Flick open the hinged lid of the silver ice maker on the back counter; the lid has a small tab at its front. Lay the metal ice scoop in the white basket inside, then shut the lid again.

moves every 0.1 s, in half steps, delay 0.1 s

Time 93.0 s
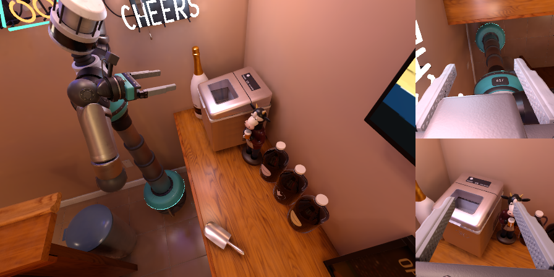C551 R461589390571533562564509423080e414631325 L434561458500600500526500403080e386535490

hold
E509493
E533474
E566447
E599420
E625400
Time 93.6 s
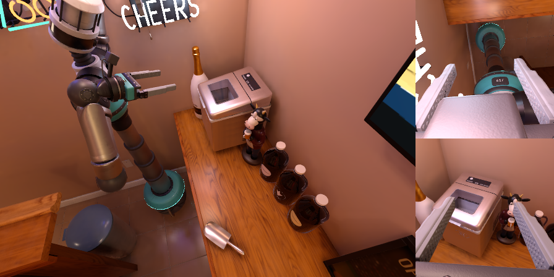C551 R461589390571533562564509423080e414631325 L434561458500600500526500403080e386535490

E637390
E634392
E618405
E589428
E553457
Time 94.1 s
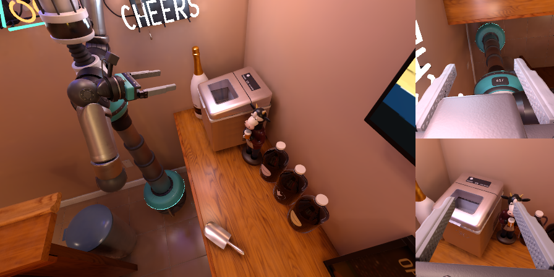C551 R461589390571533562564509423080e414631325 L434561458500600500526500404080e386535490

hold
hold
hold
hold
hold
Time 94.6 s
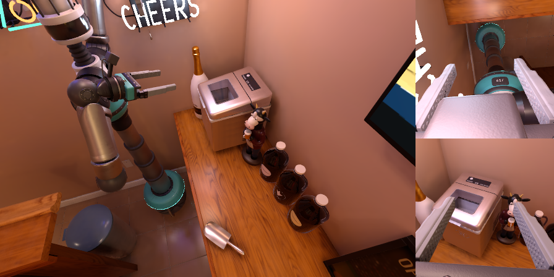C551 R461589390571533562564509423080e414631325 L434561458500600500526500404080e386535490

hold
E498502
E481513
E452533
E418556
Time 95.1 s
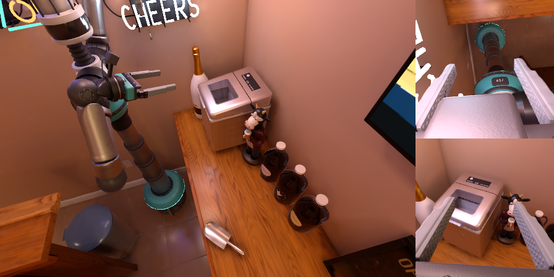C551 R461589390571533562564509423080e414631325 L434561458500600500526500404080e386535490

E388576
E368588
E364591
E374585
E398569
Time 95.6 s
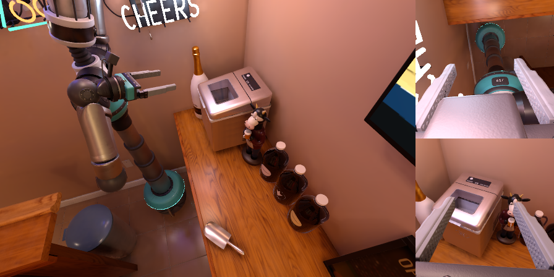C551 R461589390571533562564509423080e414631325 L434561458500600500526500404080e386535490

E433545
hold
hold
hold
hold
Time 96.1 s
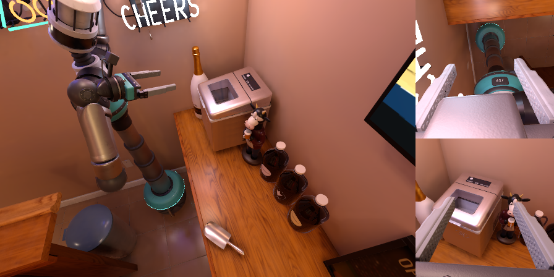C551 R461589390571533562564509423080e414631325 L434561458500600500526500404080e386535490

hold
hold
R524520503494496500460 L502498498
R551542507488490501460 L502496494500502498500
R571560508482486499460 L505496488500504496500
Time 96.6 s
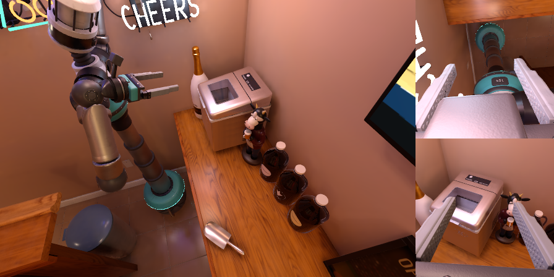C551 R464592390569535563565507425074e414631325 L434560458500600500526500403080e386535490

R579570509480486499460 L507492482500504494500
R575576515482486499460 L507488478500506492500
R566582524484486499460 L508486473501508490500
R548588539488490497460 L512484467501508488500
R531592550494492496467 L514482463499510486500
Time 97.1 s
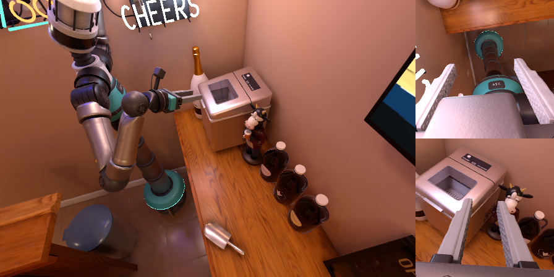C551 R483612395560545566575495434029e413635327 L436558452507600500520499402080e387535487

R507590558502496496500 L514480459499510484500
R490590565506500496500 L514478459499510484500
R482586567508500496500 L513478455501512484500e496496464
R480584567508500498500 L513476455501512484500e496496462
R478584567508500498500 L515476457499512484500e498498466
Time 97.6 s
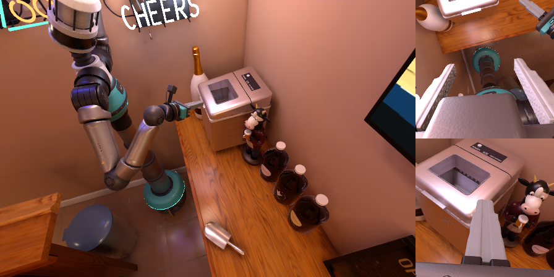C551 R482635412560540569577494436000e407650335 L440552441522598499510496401080e387534479

R478584569508500498500 L516478459499512484500
R478584569508500496500 L514480461499510484500
R478586567508502496500 L512480461499510486500
R478586565508502498500 L510480463499508488500
R478586567508500498500 L510484469501508488500
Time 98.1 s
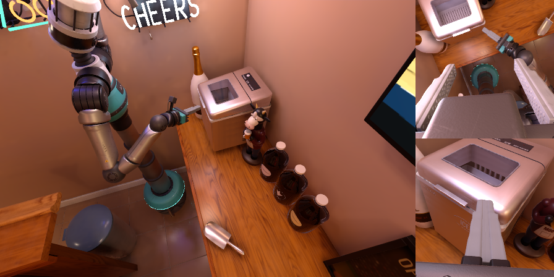C551 R477657431562532571576497435000e392665349 L444546430534594495499495400080e387534470

R480584567508500498500 L511488475501508490500
R478582565508500498500 L507490480500506492500
R481568555508500498500 L505494486
R486552541506500498500 L504494492500502496500
R493530520
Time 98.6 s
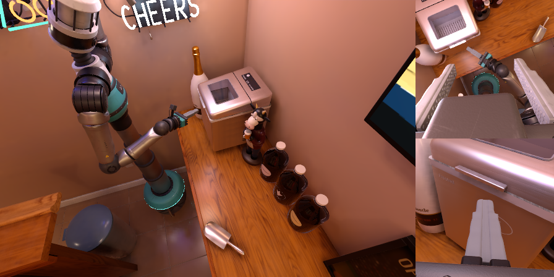C551 R472677448563525573576500435000e380672363 L445543424541591494494496400080e387534464

hold
hold
R500500500
R502498502
R512494505
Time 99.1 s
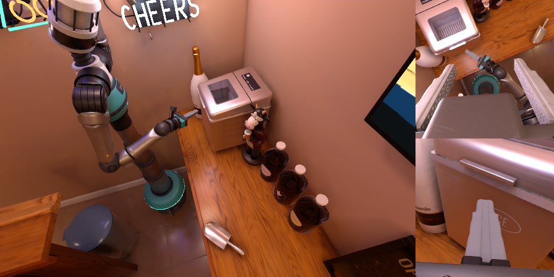C551 R471680449563524573576500435000e379672365 L446543424541591493494496400080e387534464

R525492511
R535494512
R535496512
R524494507
R512488503
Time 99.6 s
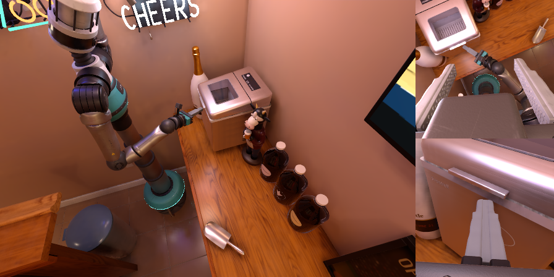C551 R478678452563524574576500435000e385674368 L446543424541591493494496400080e387534464

R504472500
R500456500502500498500
R494430498506500494500
R492408500511500491500e502500502
R498396502515500487500e514502507
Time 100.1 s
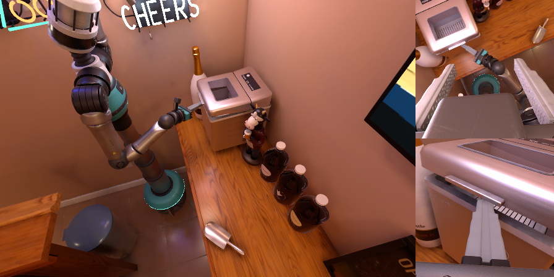C551 R478666452564521574576500435000e387674370 L446543424541591493494496400080e387534464

R508392506515500485500e527504516
R523390509515500487500e544504525
R533392512515500487500e560502532
R545398513513500489500
R553404515508500494500
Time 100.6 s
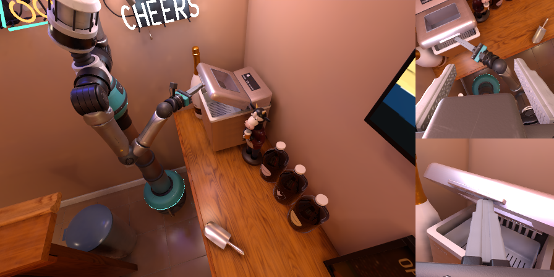C551 R482638454565503576576500435000e396675375 L445543424542591493494496400080e387534464

R561412516504500498500
R567420516
R573428518
R579432519
R583444521
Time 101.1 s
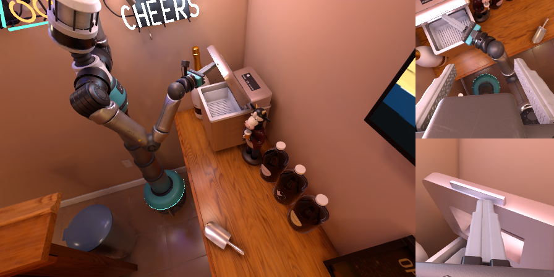C551 R500615458564500576576500436000e422668387 L445543424542591493494496400080e387535464

R579454519
R567470516
R555478513
R547486511
R543490511502502500500
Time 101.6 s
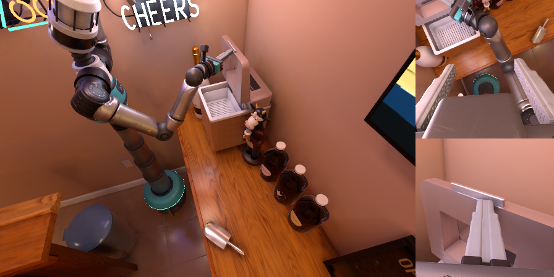C551 R518606463564501576576500436000e439656392 L446543424542591493494496400080e387535464

R537494510
R531496508
R526498506
R522498507
R514498503
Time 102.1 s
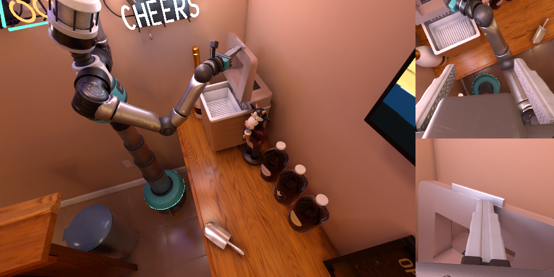C551 R527604466565500576576500435000e445650395 L445543424542591493494496400080e387535464

hold
R502498500
R490500497
R474502494
R461504490
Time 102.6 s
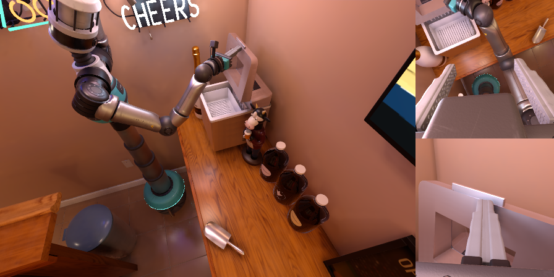C551 R526604465565500576576501435000e444650395 L446543424541591493494496400080e387535464

R469502492
R488502497
hold
hold
R496514472498508504540
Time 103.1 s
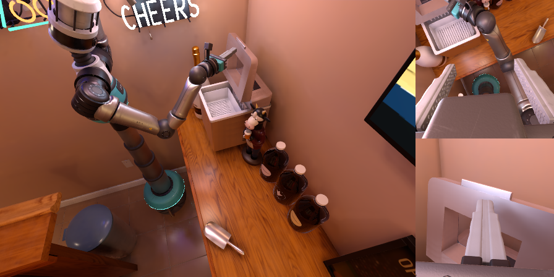C551 R521605464565500576576501435000e441654394 L446543424541591493494496400080e387535464

R491532442497516510540
R487546419497520514540
R486552407495524516540e458536474
R486556401495526516540
R484554403495528516540
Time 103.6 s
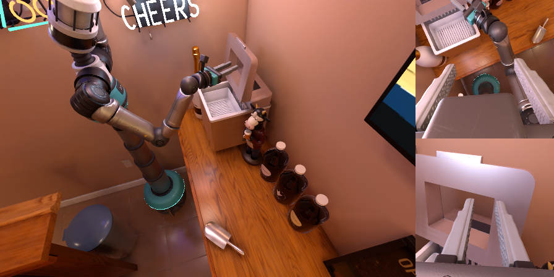C551 R518615445577510563563506423033e434660388 L446543424541591493494496400080e387534464

R484556401495528518500
R484556399497528518500
R484556399497526518500
R484556401495526518500
R484558401495526518500
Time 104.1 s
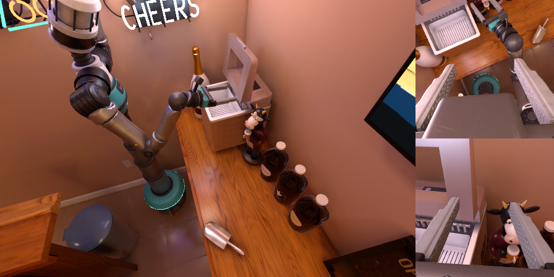C551 R514631418587525542540512409068e422667379 L446543424541591493494496400080e387534464

R486558399497526516500
R486558399497526516500
R484558401497526518500e463510482
R484556401499524516500e465508484
R486558401499524516500
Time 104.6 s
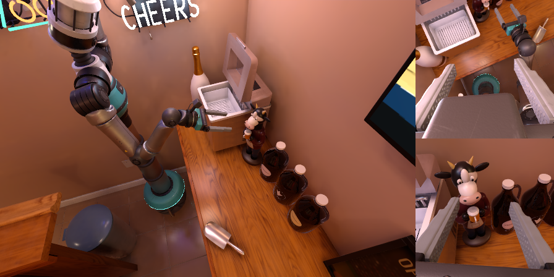C551 R510646391589540520515514402068e411671372 L446543424541591493494496400080e387534464

R486558399499524516500
R486558401499524516500
R486558403499524516500
R486558401501524516500
R486558401501524516500
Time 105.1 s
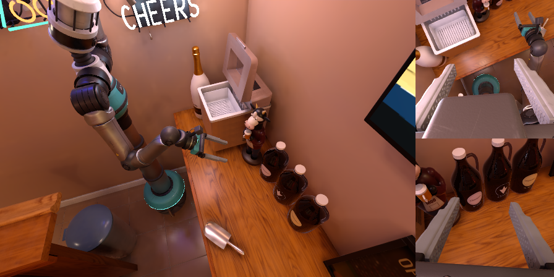C551 R507662364584554501492514401068e403672366 L446543424541591493494496400080e387534464

R486558401501524516500
R486558403499522516500
R486558403499522516500
R484558403501524516500
R484558403501524516500e507494488
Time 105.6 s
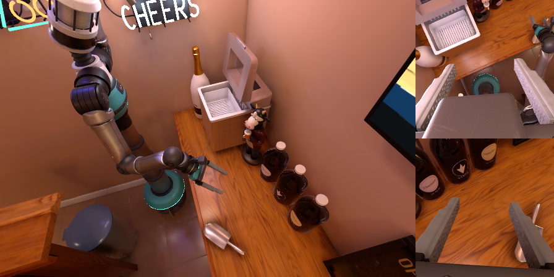C551 R503678337574566484469512406068e400670361 L446543424541591493494496400080e387534464

R484558403499522514500e511490483
R484558403499522514500e503478458
R484556403501524516500e498466434
R484552407501522516500e502458428
R487544421501518512500e502458438
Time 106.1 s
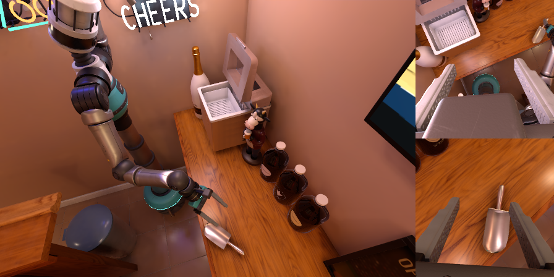C551 R499695311558576471448507415068e402665351 L446543424542591493494496400080e387534464

R490534440500514508500e503462454
R494518468498508504500e502478474
R497506490498504502500
hold
hold
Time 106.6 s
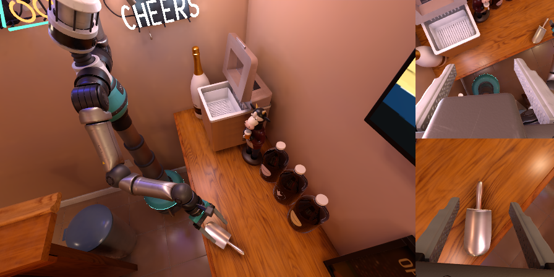C551 R498701300551579465441503420068e402658341 L446543424541591493494496400080e387535464

hold
R500508500e500506500 L500508500e498506498
R500520500e500520500 L500522500e498520498
R500536500e500536500 L500536500e500536500
R500546500e500544502 L500546500e498542504
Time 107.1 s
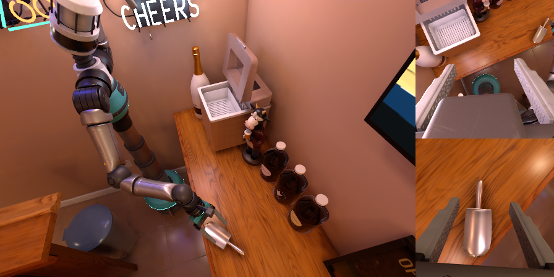C551 R498704300551579465441503420068e403660341 L446546424542591494494496400080e387536464

R500556500e500546502 L500556500e495540512
R500550500e500544502 L498550500e496540508
R500544500e500542500 L498544500e500542502
R500540500e500542500 L500540500e502544498
R500542500e500542500 L502542500e502542498
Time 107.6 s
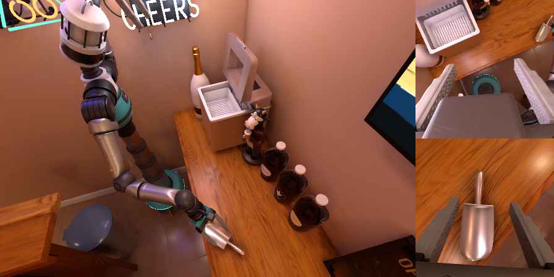C551 R498717300551579465441503420068e403672341 L445560424542591493494496400080e386548466

R500540500e500540500 L500542500e500540500
R500542500e500542500 L498542500e500542500
R500538500e500542500 L500538500e502542498
R500534500e500540498 L500536500e504542492
R500526500e500536496 L500526500e505542486
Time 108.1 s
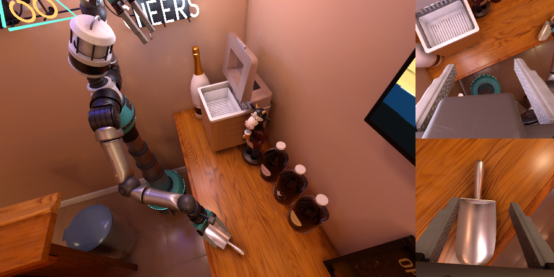C551 R498729300551579465441503420068e402685341 L446572424541591493494496400080e387561466

Re500518498 L500510500e505524488
Le502506496
hold
hold
L500502500
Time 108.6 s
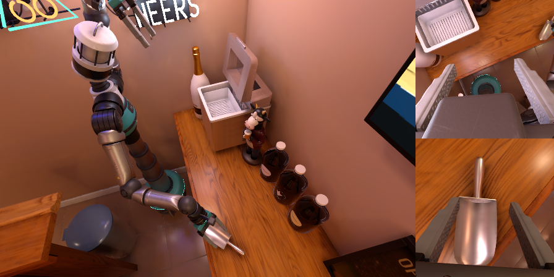C551 R498730300551579465441503420068e402688341 L446573424541591493494496400080e387565464

R502506500500500500468
R516522495500498500500e513488491
R531540488e531482490
R541552481500498500500e548482497
R543558483502498500500e558480502
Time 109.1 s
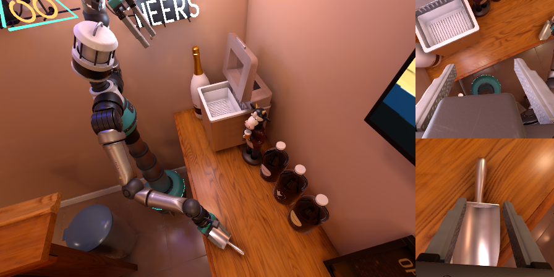C551 R502737299551579466441503419045e406686340 L445573424542591493494496400080e387564464

R539552484500498500500e561480510
R531544484500498500500
R523536489
R515528491e543480511
R508516496e524484505
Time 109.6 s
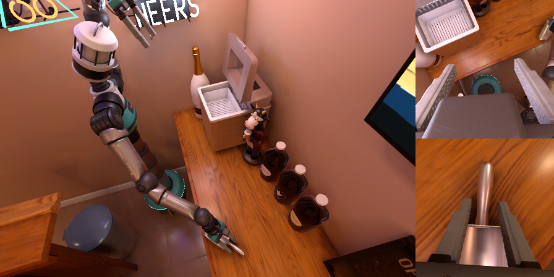C551 R511749295552579467443504418036e422681343 L446573424542591493494496400080e387565464

hold
R500500500
hold
hold
hold
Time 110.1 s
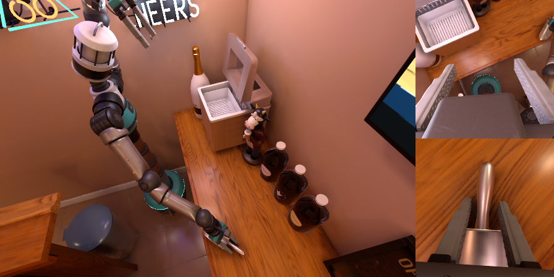C551 R512750294552579467443503418036e425679343 L446573424541591493494496400080e387564464

hold
R500500500500500500464
hold
hold
hold
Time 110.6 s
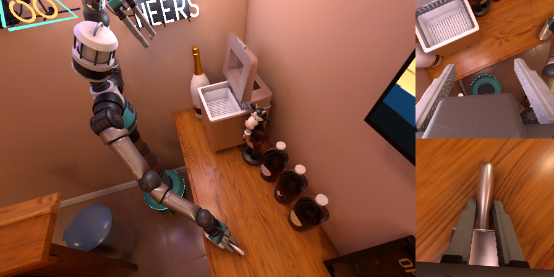C551 R512750294552579467443503418018e425679343 L446573424541591493494496400080e387564464

hold
hold
R500490500
R500466502
R501444514498494498500
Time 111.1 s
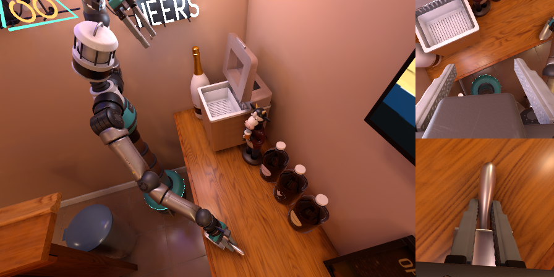C551 R512748294552579467443503418017e424679343 L446573424541591493494496400080e387564464

R499436544496482498500
R498436572496472500500
R497436586496468500500
R498438592496466498500
R496438594496466498500
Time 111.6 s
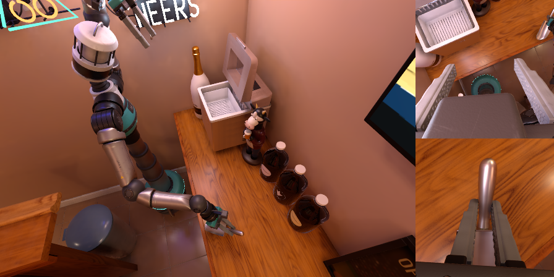C551 R511732310558577475461500408017e410679335 L446573424541591493494496400080e387564464

R496438594496464498500e475490483
R498440592496464500500
R498438594496466500500
R496438594494466498500
R494440593496466498500
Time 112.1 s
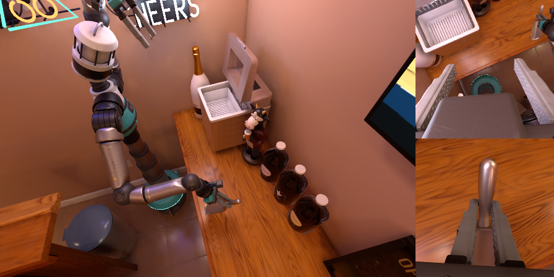C551 R509715335564576491491496400017e404675330 L446573424541591493494496400080e387564464

R494440593496466500500
R496440592496466498500
R494440593496466498500
R491440591496466498500
R492438593494466498500
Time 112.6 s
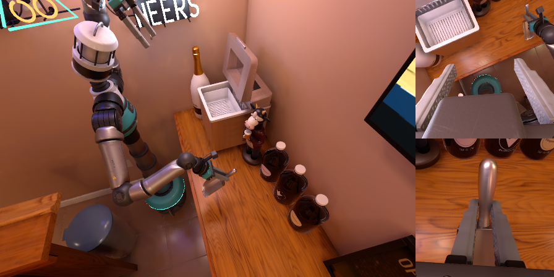C551 R507699360566575508523491403017e407669327 L446573424541591493494496400080e387564464

R494440593494466500500
R494440593496466500500
R491440591496466498500
R489440591496466498500
R489440591496466500500
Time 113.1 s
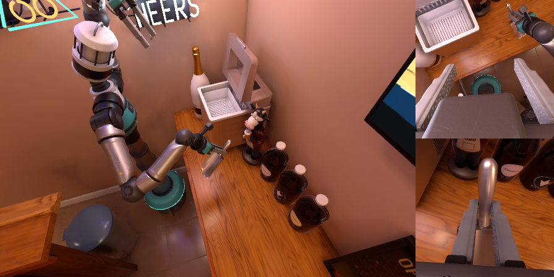C551 R504683385561575524552485416017e419662327 L446573424541591494494496400080e387564464

R490440595496466500500
R492442595496466498500
R492444595498466498500
R492448597498466500500
R492454601498468500500
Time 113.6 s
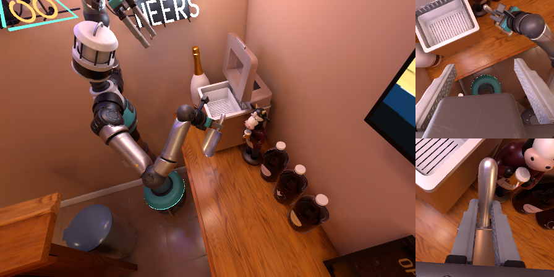C551 R501667410551576539575482437017e436661340 L445573424542591494494496400080e387564464

R494460605498468500500e561492580
R496468604498468500500e553492583
R498474604500470500500
R498480604500472500500
R499486608500472500500
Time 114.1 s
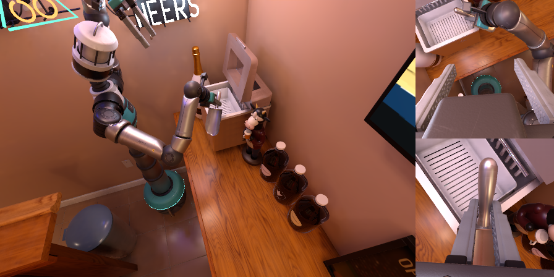C551 R500658438538577551591481462017e452658361 L446573424541591494494496400080e387564464

R501492610502474500500
R503494608502474502500
R503496608502474502500
R502496604502476502500
R502496592502480500500
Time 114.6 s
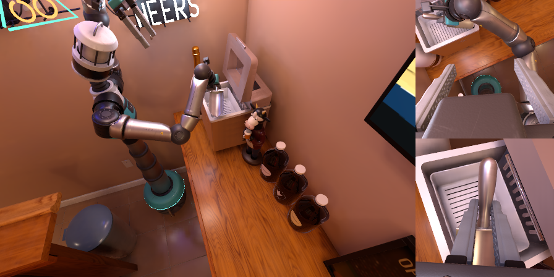C551 R500657468522578559597482486017e459652384 L446573424541591494494496400080e387564464

R500496568502484500500
R500498532
hold
R500500498500500500500
R500500498
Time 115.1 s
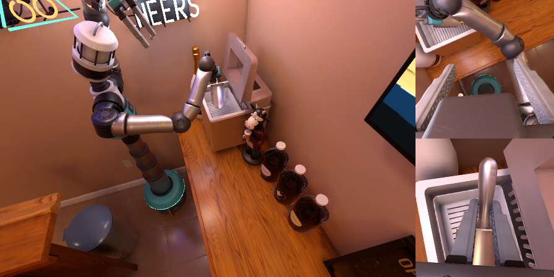C551 R500656480517577561598482495017e460647395 L446573424541591493494496400080e387564464

hold
R502510498498500500500
R508538498494502502500e496516506
R514564497490506503500e495524512
R516574499488506503500
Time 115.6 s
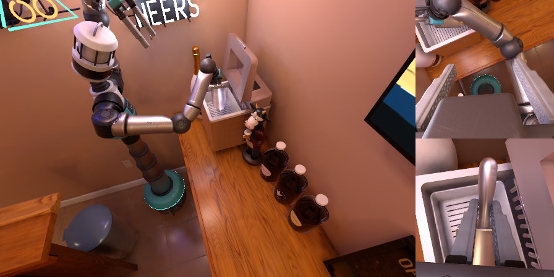C551 R502664479517580557598484494017e459650396 L445573424541591493494496400080e387565464

R518578499488506503500
R516580497488506505500
R514576497488506503500
R512568499492506502500
R506562500494504502500
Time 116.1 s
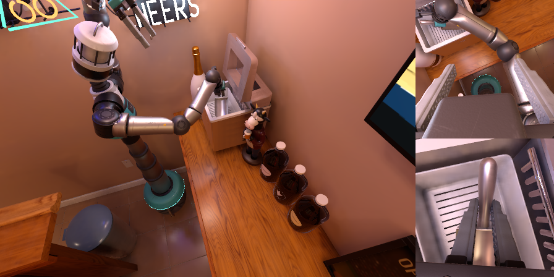C551 R505682479517586549599486491017e458654399 L446573424541591493494496400080e387564464

R504552498
R502542498
R500538498
R500540500
R500538500
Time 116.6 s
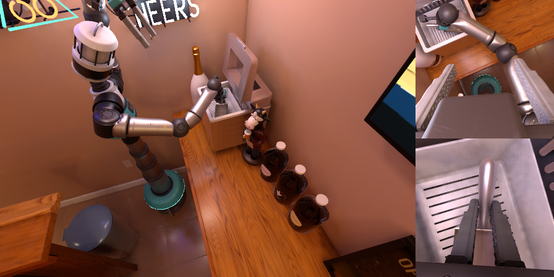C551 R506695479517587547599486490017e456659399 L445573424541591493494496400080e387564464

R500530500
R500516498
R500504500
hold
hold
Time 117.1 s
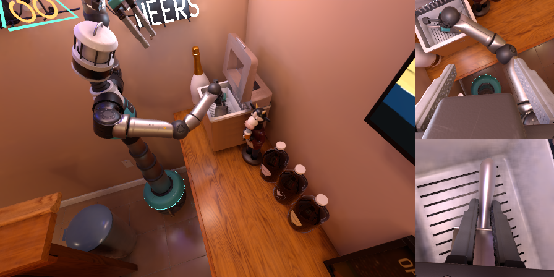C551 R506700479517586547599486490016e455662399 L445573424541591493494496400080e387564464

R500502500498500500522
hold
R500502500500500500500
hold
hold
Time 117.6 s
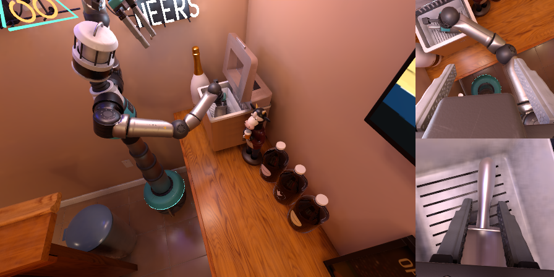C551 R506700479517587547599486490038e455662399 L446573424541591493494496400080e387564464

hold
R498490496
R493468488
R489446481
R484432475496500498500e507486480
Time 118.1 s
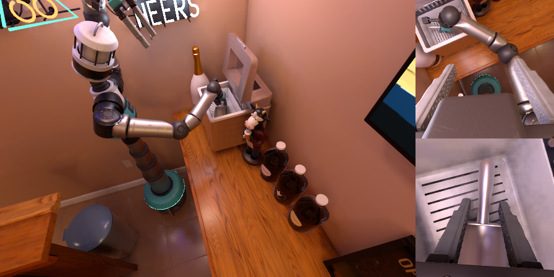C551 R505696478517587547599486490038e455661397 L446573424541591493494496400080e387564464

R482426471492498494500
R482416469483496491500
R484412465479496487500
R484412465477496485500
R486430471481498489500
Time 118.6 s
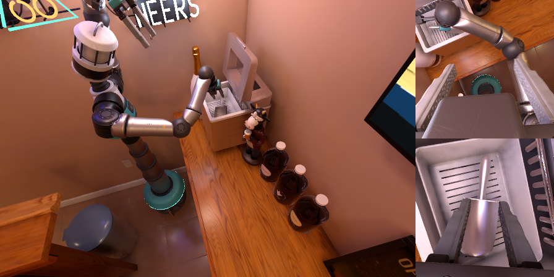C551 R500672468525590534597475495038e459650393 L446573424541591493494496400080e387564464

R493462484490500495500
R498490496
hold
hold
R512462495504492492532
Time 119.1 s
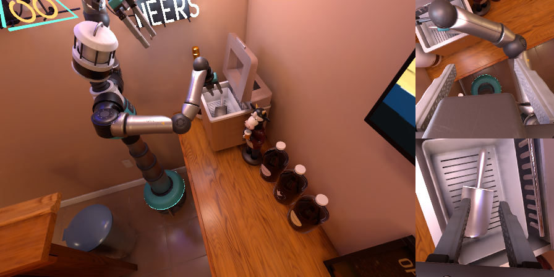C551 R499667466527591530596472497038e460646393 L446573424541591493494496400080e387564464

R523424491509486481500
R529402486511482475500
R529400486510482473500e505464484
R529396488512482473500e503468486
R529396490512482473500
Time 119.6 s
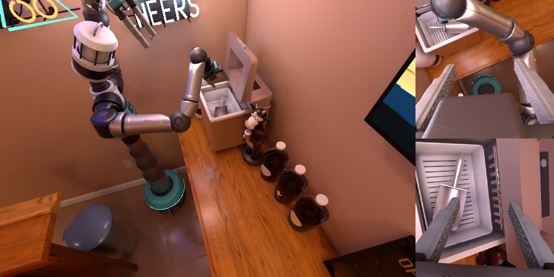C551 R506642463540581543588452508070e461637388 L445573424541591493494496400080e387564464

R529398486511482475500
R529398486511482475500
R527398488512482473500
R527400490512482473500
R534402494513482475500
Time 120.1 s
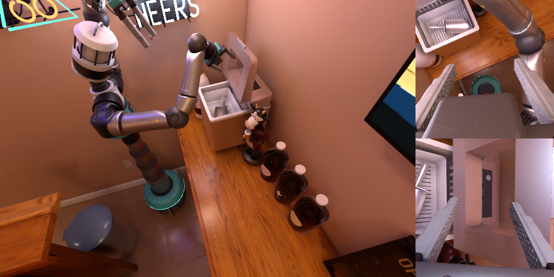C551 R513618460548566557573434515070e461628385 L445573424541591493494496400080e387564464

R536416504511484477500
R539458524505490486500
R538498538502496494500
R526512530
hold
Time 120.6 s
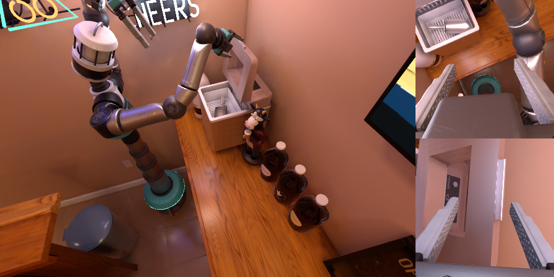C551 R523605465550556566562424518070e460620390 L445573424541591493494496400080e387564464

hold
hold
R507510514
R514520527
R518524531
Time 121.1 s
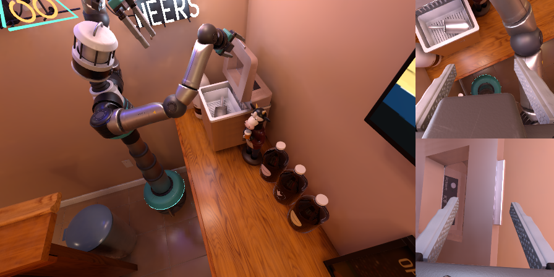C551 R524606467550556566562424518070e460620392 L445573424541591493494496400080e387564464

R518522525
R513518519
R511514513
R502510506502502498500
R492506500502502494500
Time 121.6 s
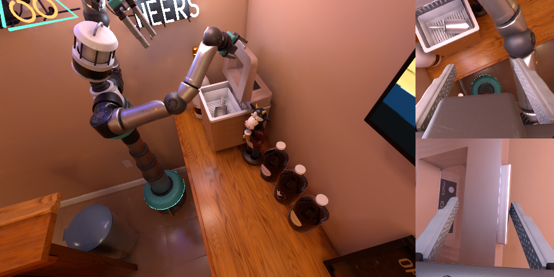C551 R528611473551555566562423517070e460621396 L446573424541591493494496400080e387564464

R486504495502500492500
R482502493503500490500
R482502493503500488500e505538476
R478504493503500488500
R474504494505498486500
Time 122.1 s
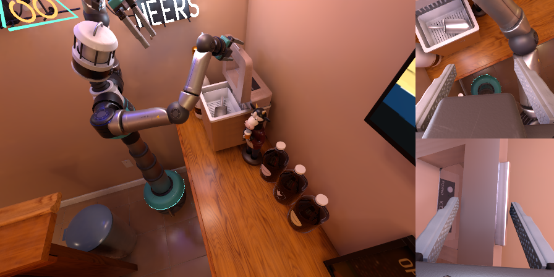C551 R523612471556548567554417515070e461630390 L446573424541591493494496400080e387564464

R473504492505498482500
R471502490507498480500
R465502490507496478500
R459502490509494475500
R455504487510494473500
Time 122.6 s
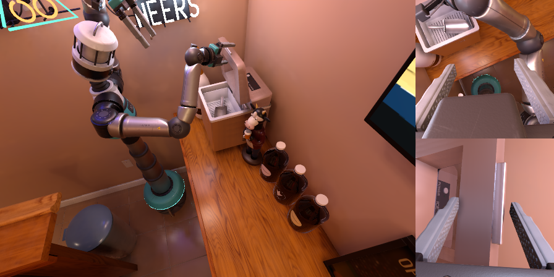C551 R513613469562532572536407510071e461642379 L445573424541591493494496400080e387564464

R447508483510494469500
R437516482510492469500
R425528481508492469500
R421538479506494472500
R427554480507496478500
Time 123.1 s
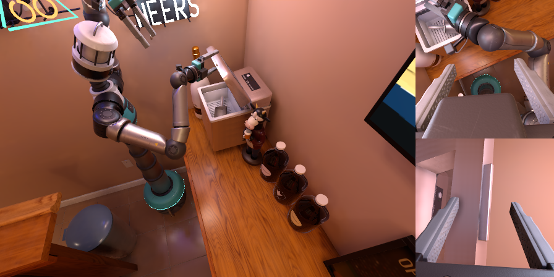C551 R495619463563508578509400503071e453658364 L445573424541591493494496400080e387564464

R437570482505498484500
R449584485501500490500
R459590488500500494500
R470590494e429582492
R480588495e411602519
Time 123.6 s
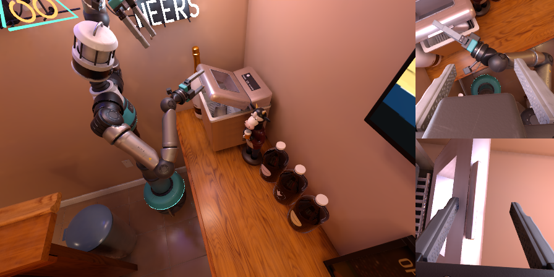C551 R483639459562500578500400500071e441673356 L445573424541591493494496400080e387564464

R484582495e404598528
R484574495e409574524
R482562495e421550515
R482552495e432534510
R490544499e446524509
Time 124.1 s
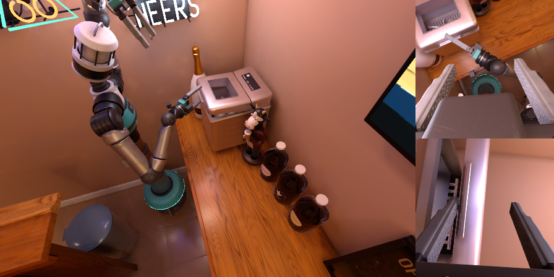C551 R478659457563499578500400499071e414696360 L446573424541591493494496400080e387565464

R498538502e461518512
R504532502498500500500e473512510
R504528502e480508507
R502522498e482506503
R498518496e482506503
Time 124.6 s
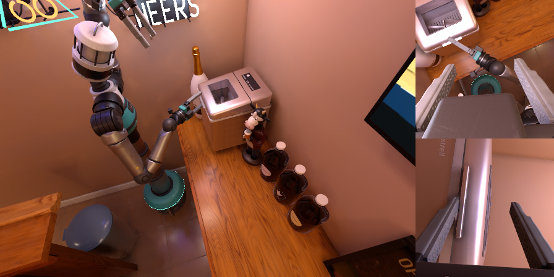C551 R478666458563500578499400500070e407699362 L446573424541591493494496400080e387564464

R498510498e488504503
Re496502502
hold
hold
R485502487500500502510e479500491
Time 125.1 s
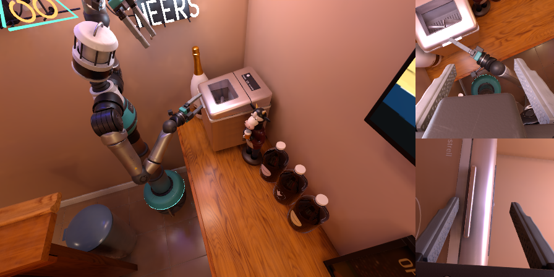C551 R478668457563500578500400500070e404700363 L446573424541591493494496400080e387565464

R472506470e457500479
R473508446e443492459
R478510427e440480439
R483512415e447460417
R487512411500500498500e458436398
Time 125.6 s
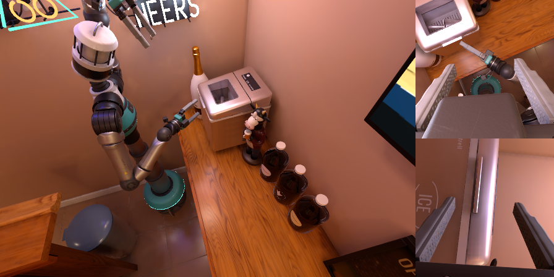C551 R472670444563501578501400500080e393698354 L445573424541591493494496400080e387564464

R488510409e469412390
R491508410
R494508428
R495506448
R496502472502500500500
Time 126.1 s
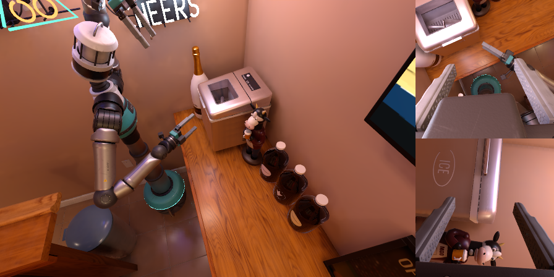C551 R469673422562501578500400501080e386675327 L445573424541591493494496400080e387565464

R500500492
hold
hold
R500502500
hold
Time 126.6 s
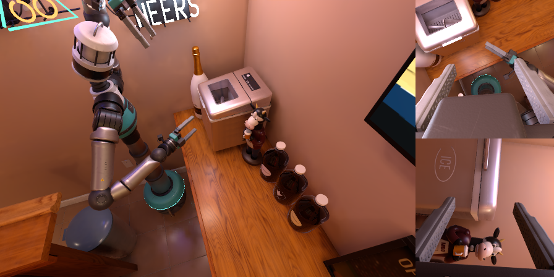C551 R469673420562500578500400500080e386669324 L446573424541591493494496400080e387565464

hold
hold
hold
hold
hold
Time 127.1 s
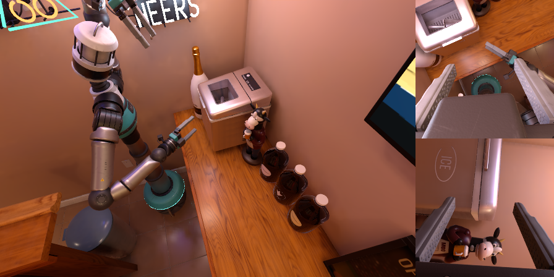C551 R469674420562500578500400500080e386669324 L445573424541591493494496400080e387565464

hold
hold
hold
hold
hold
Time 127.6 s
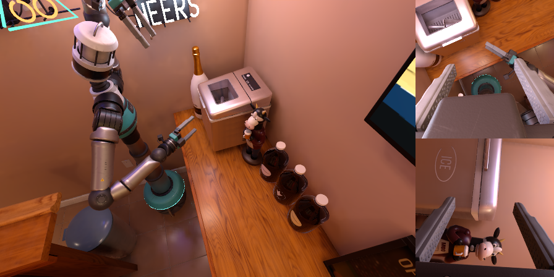C551 R469674420562500578500400500080e386669324 L445573424541591493494496400080e387565464

done
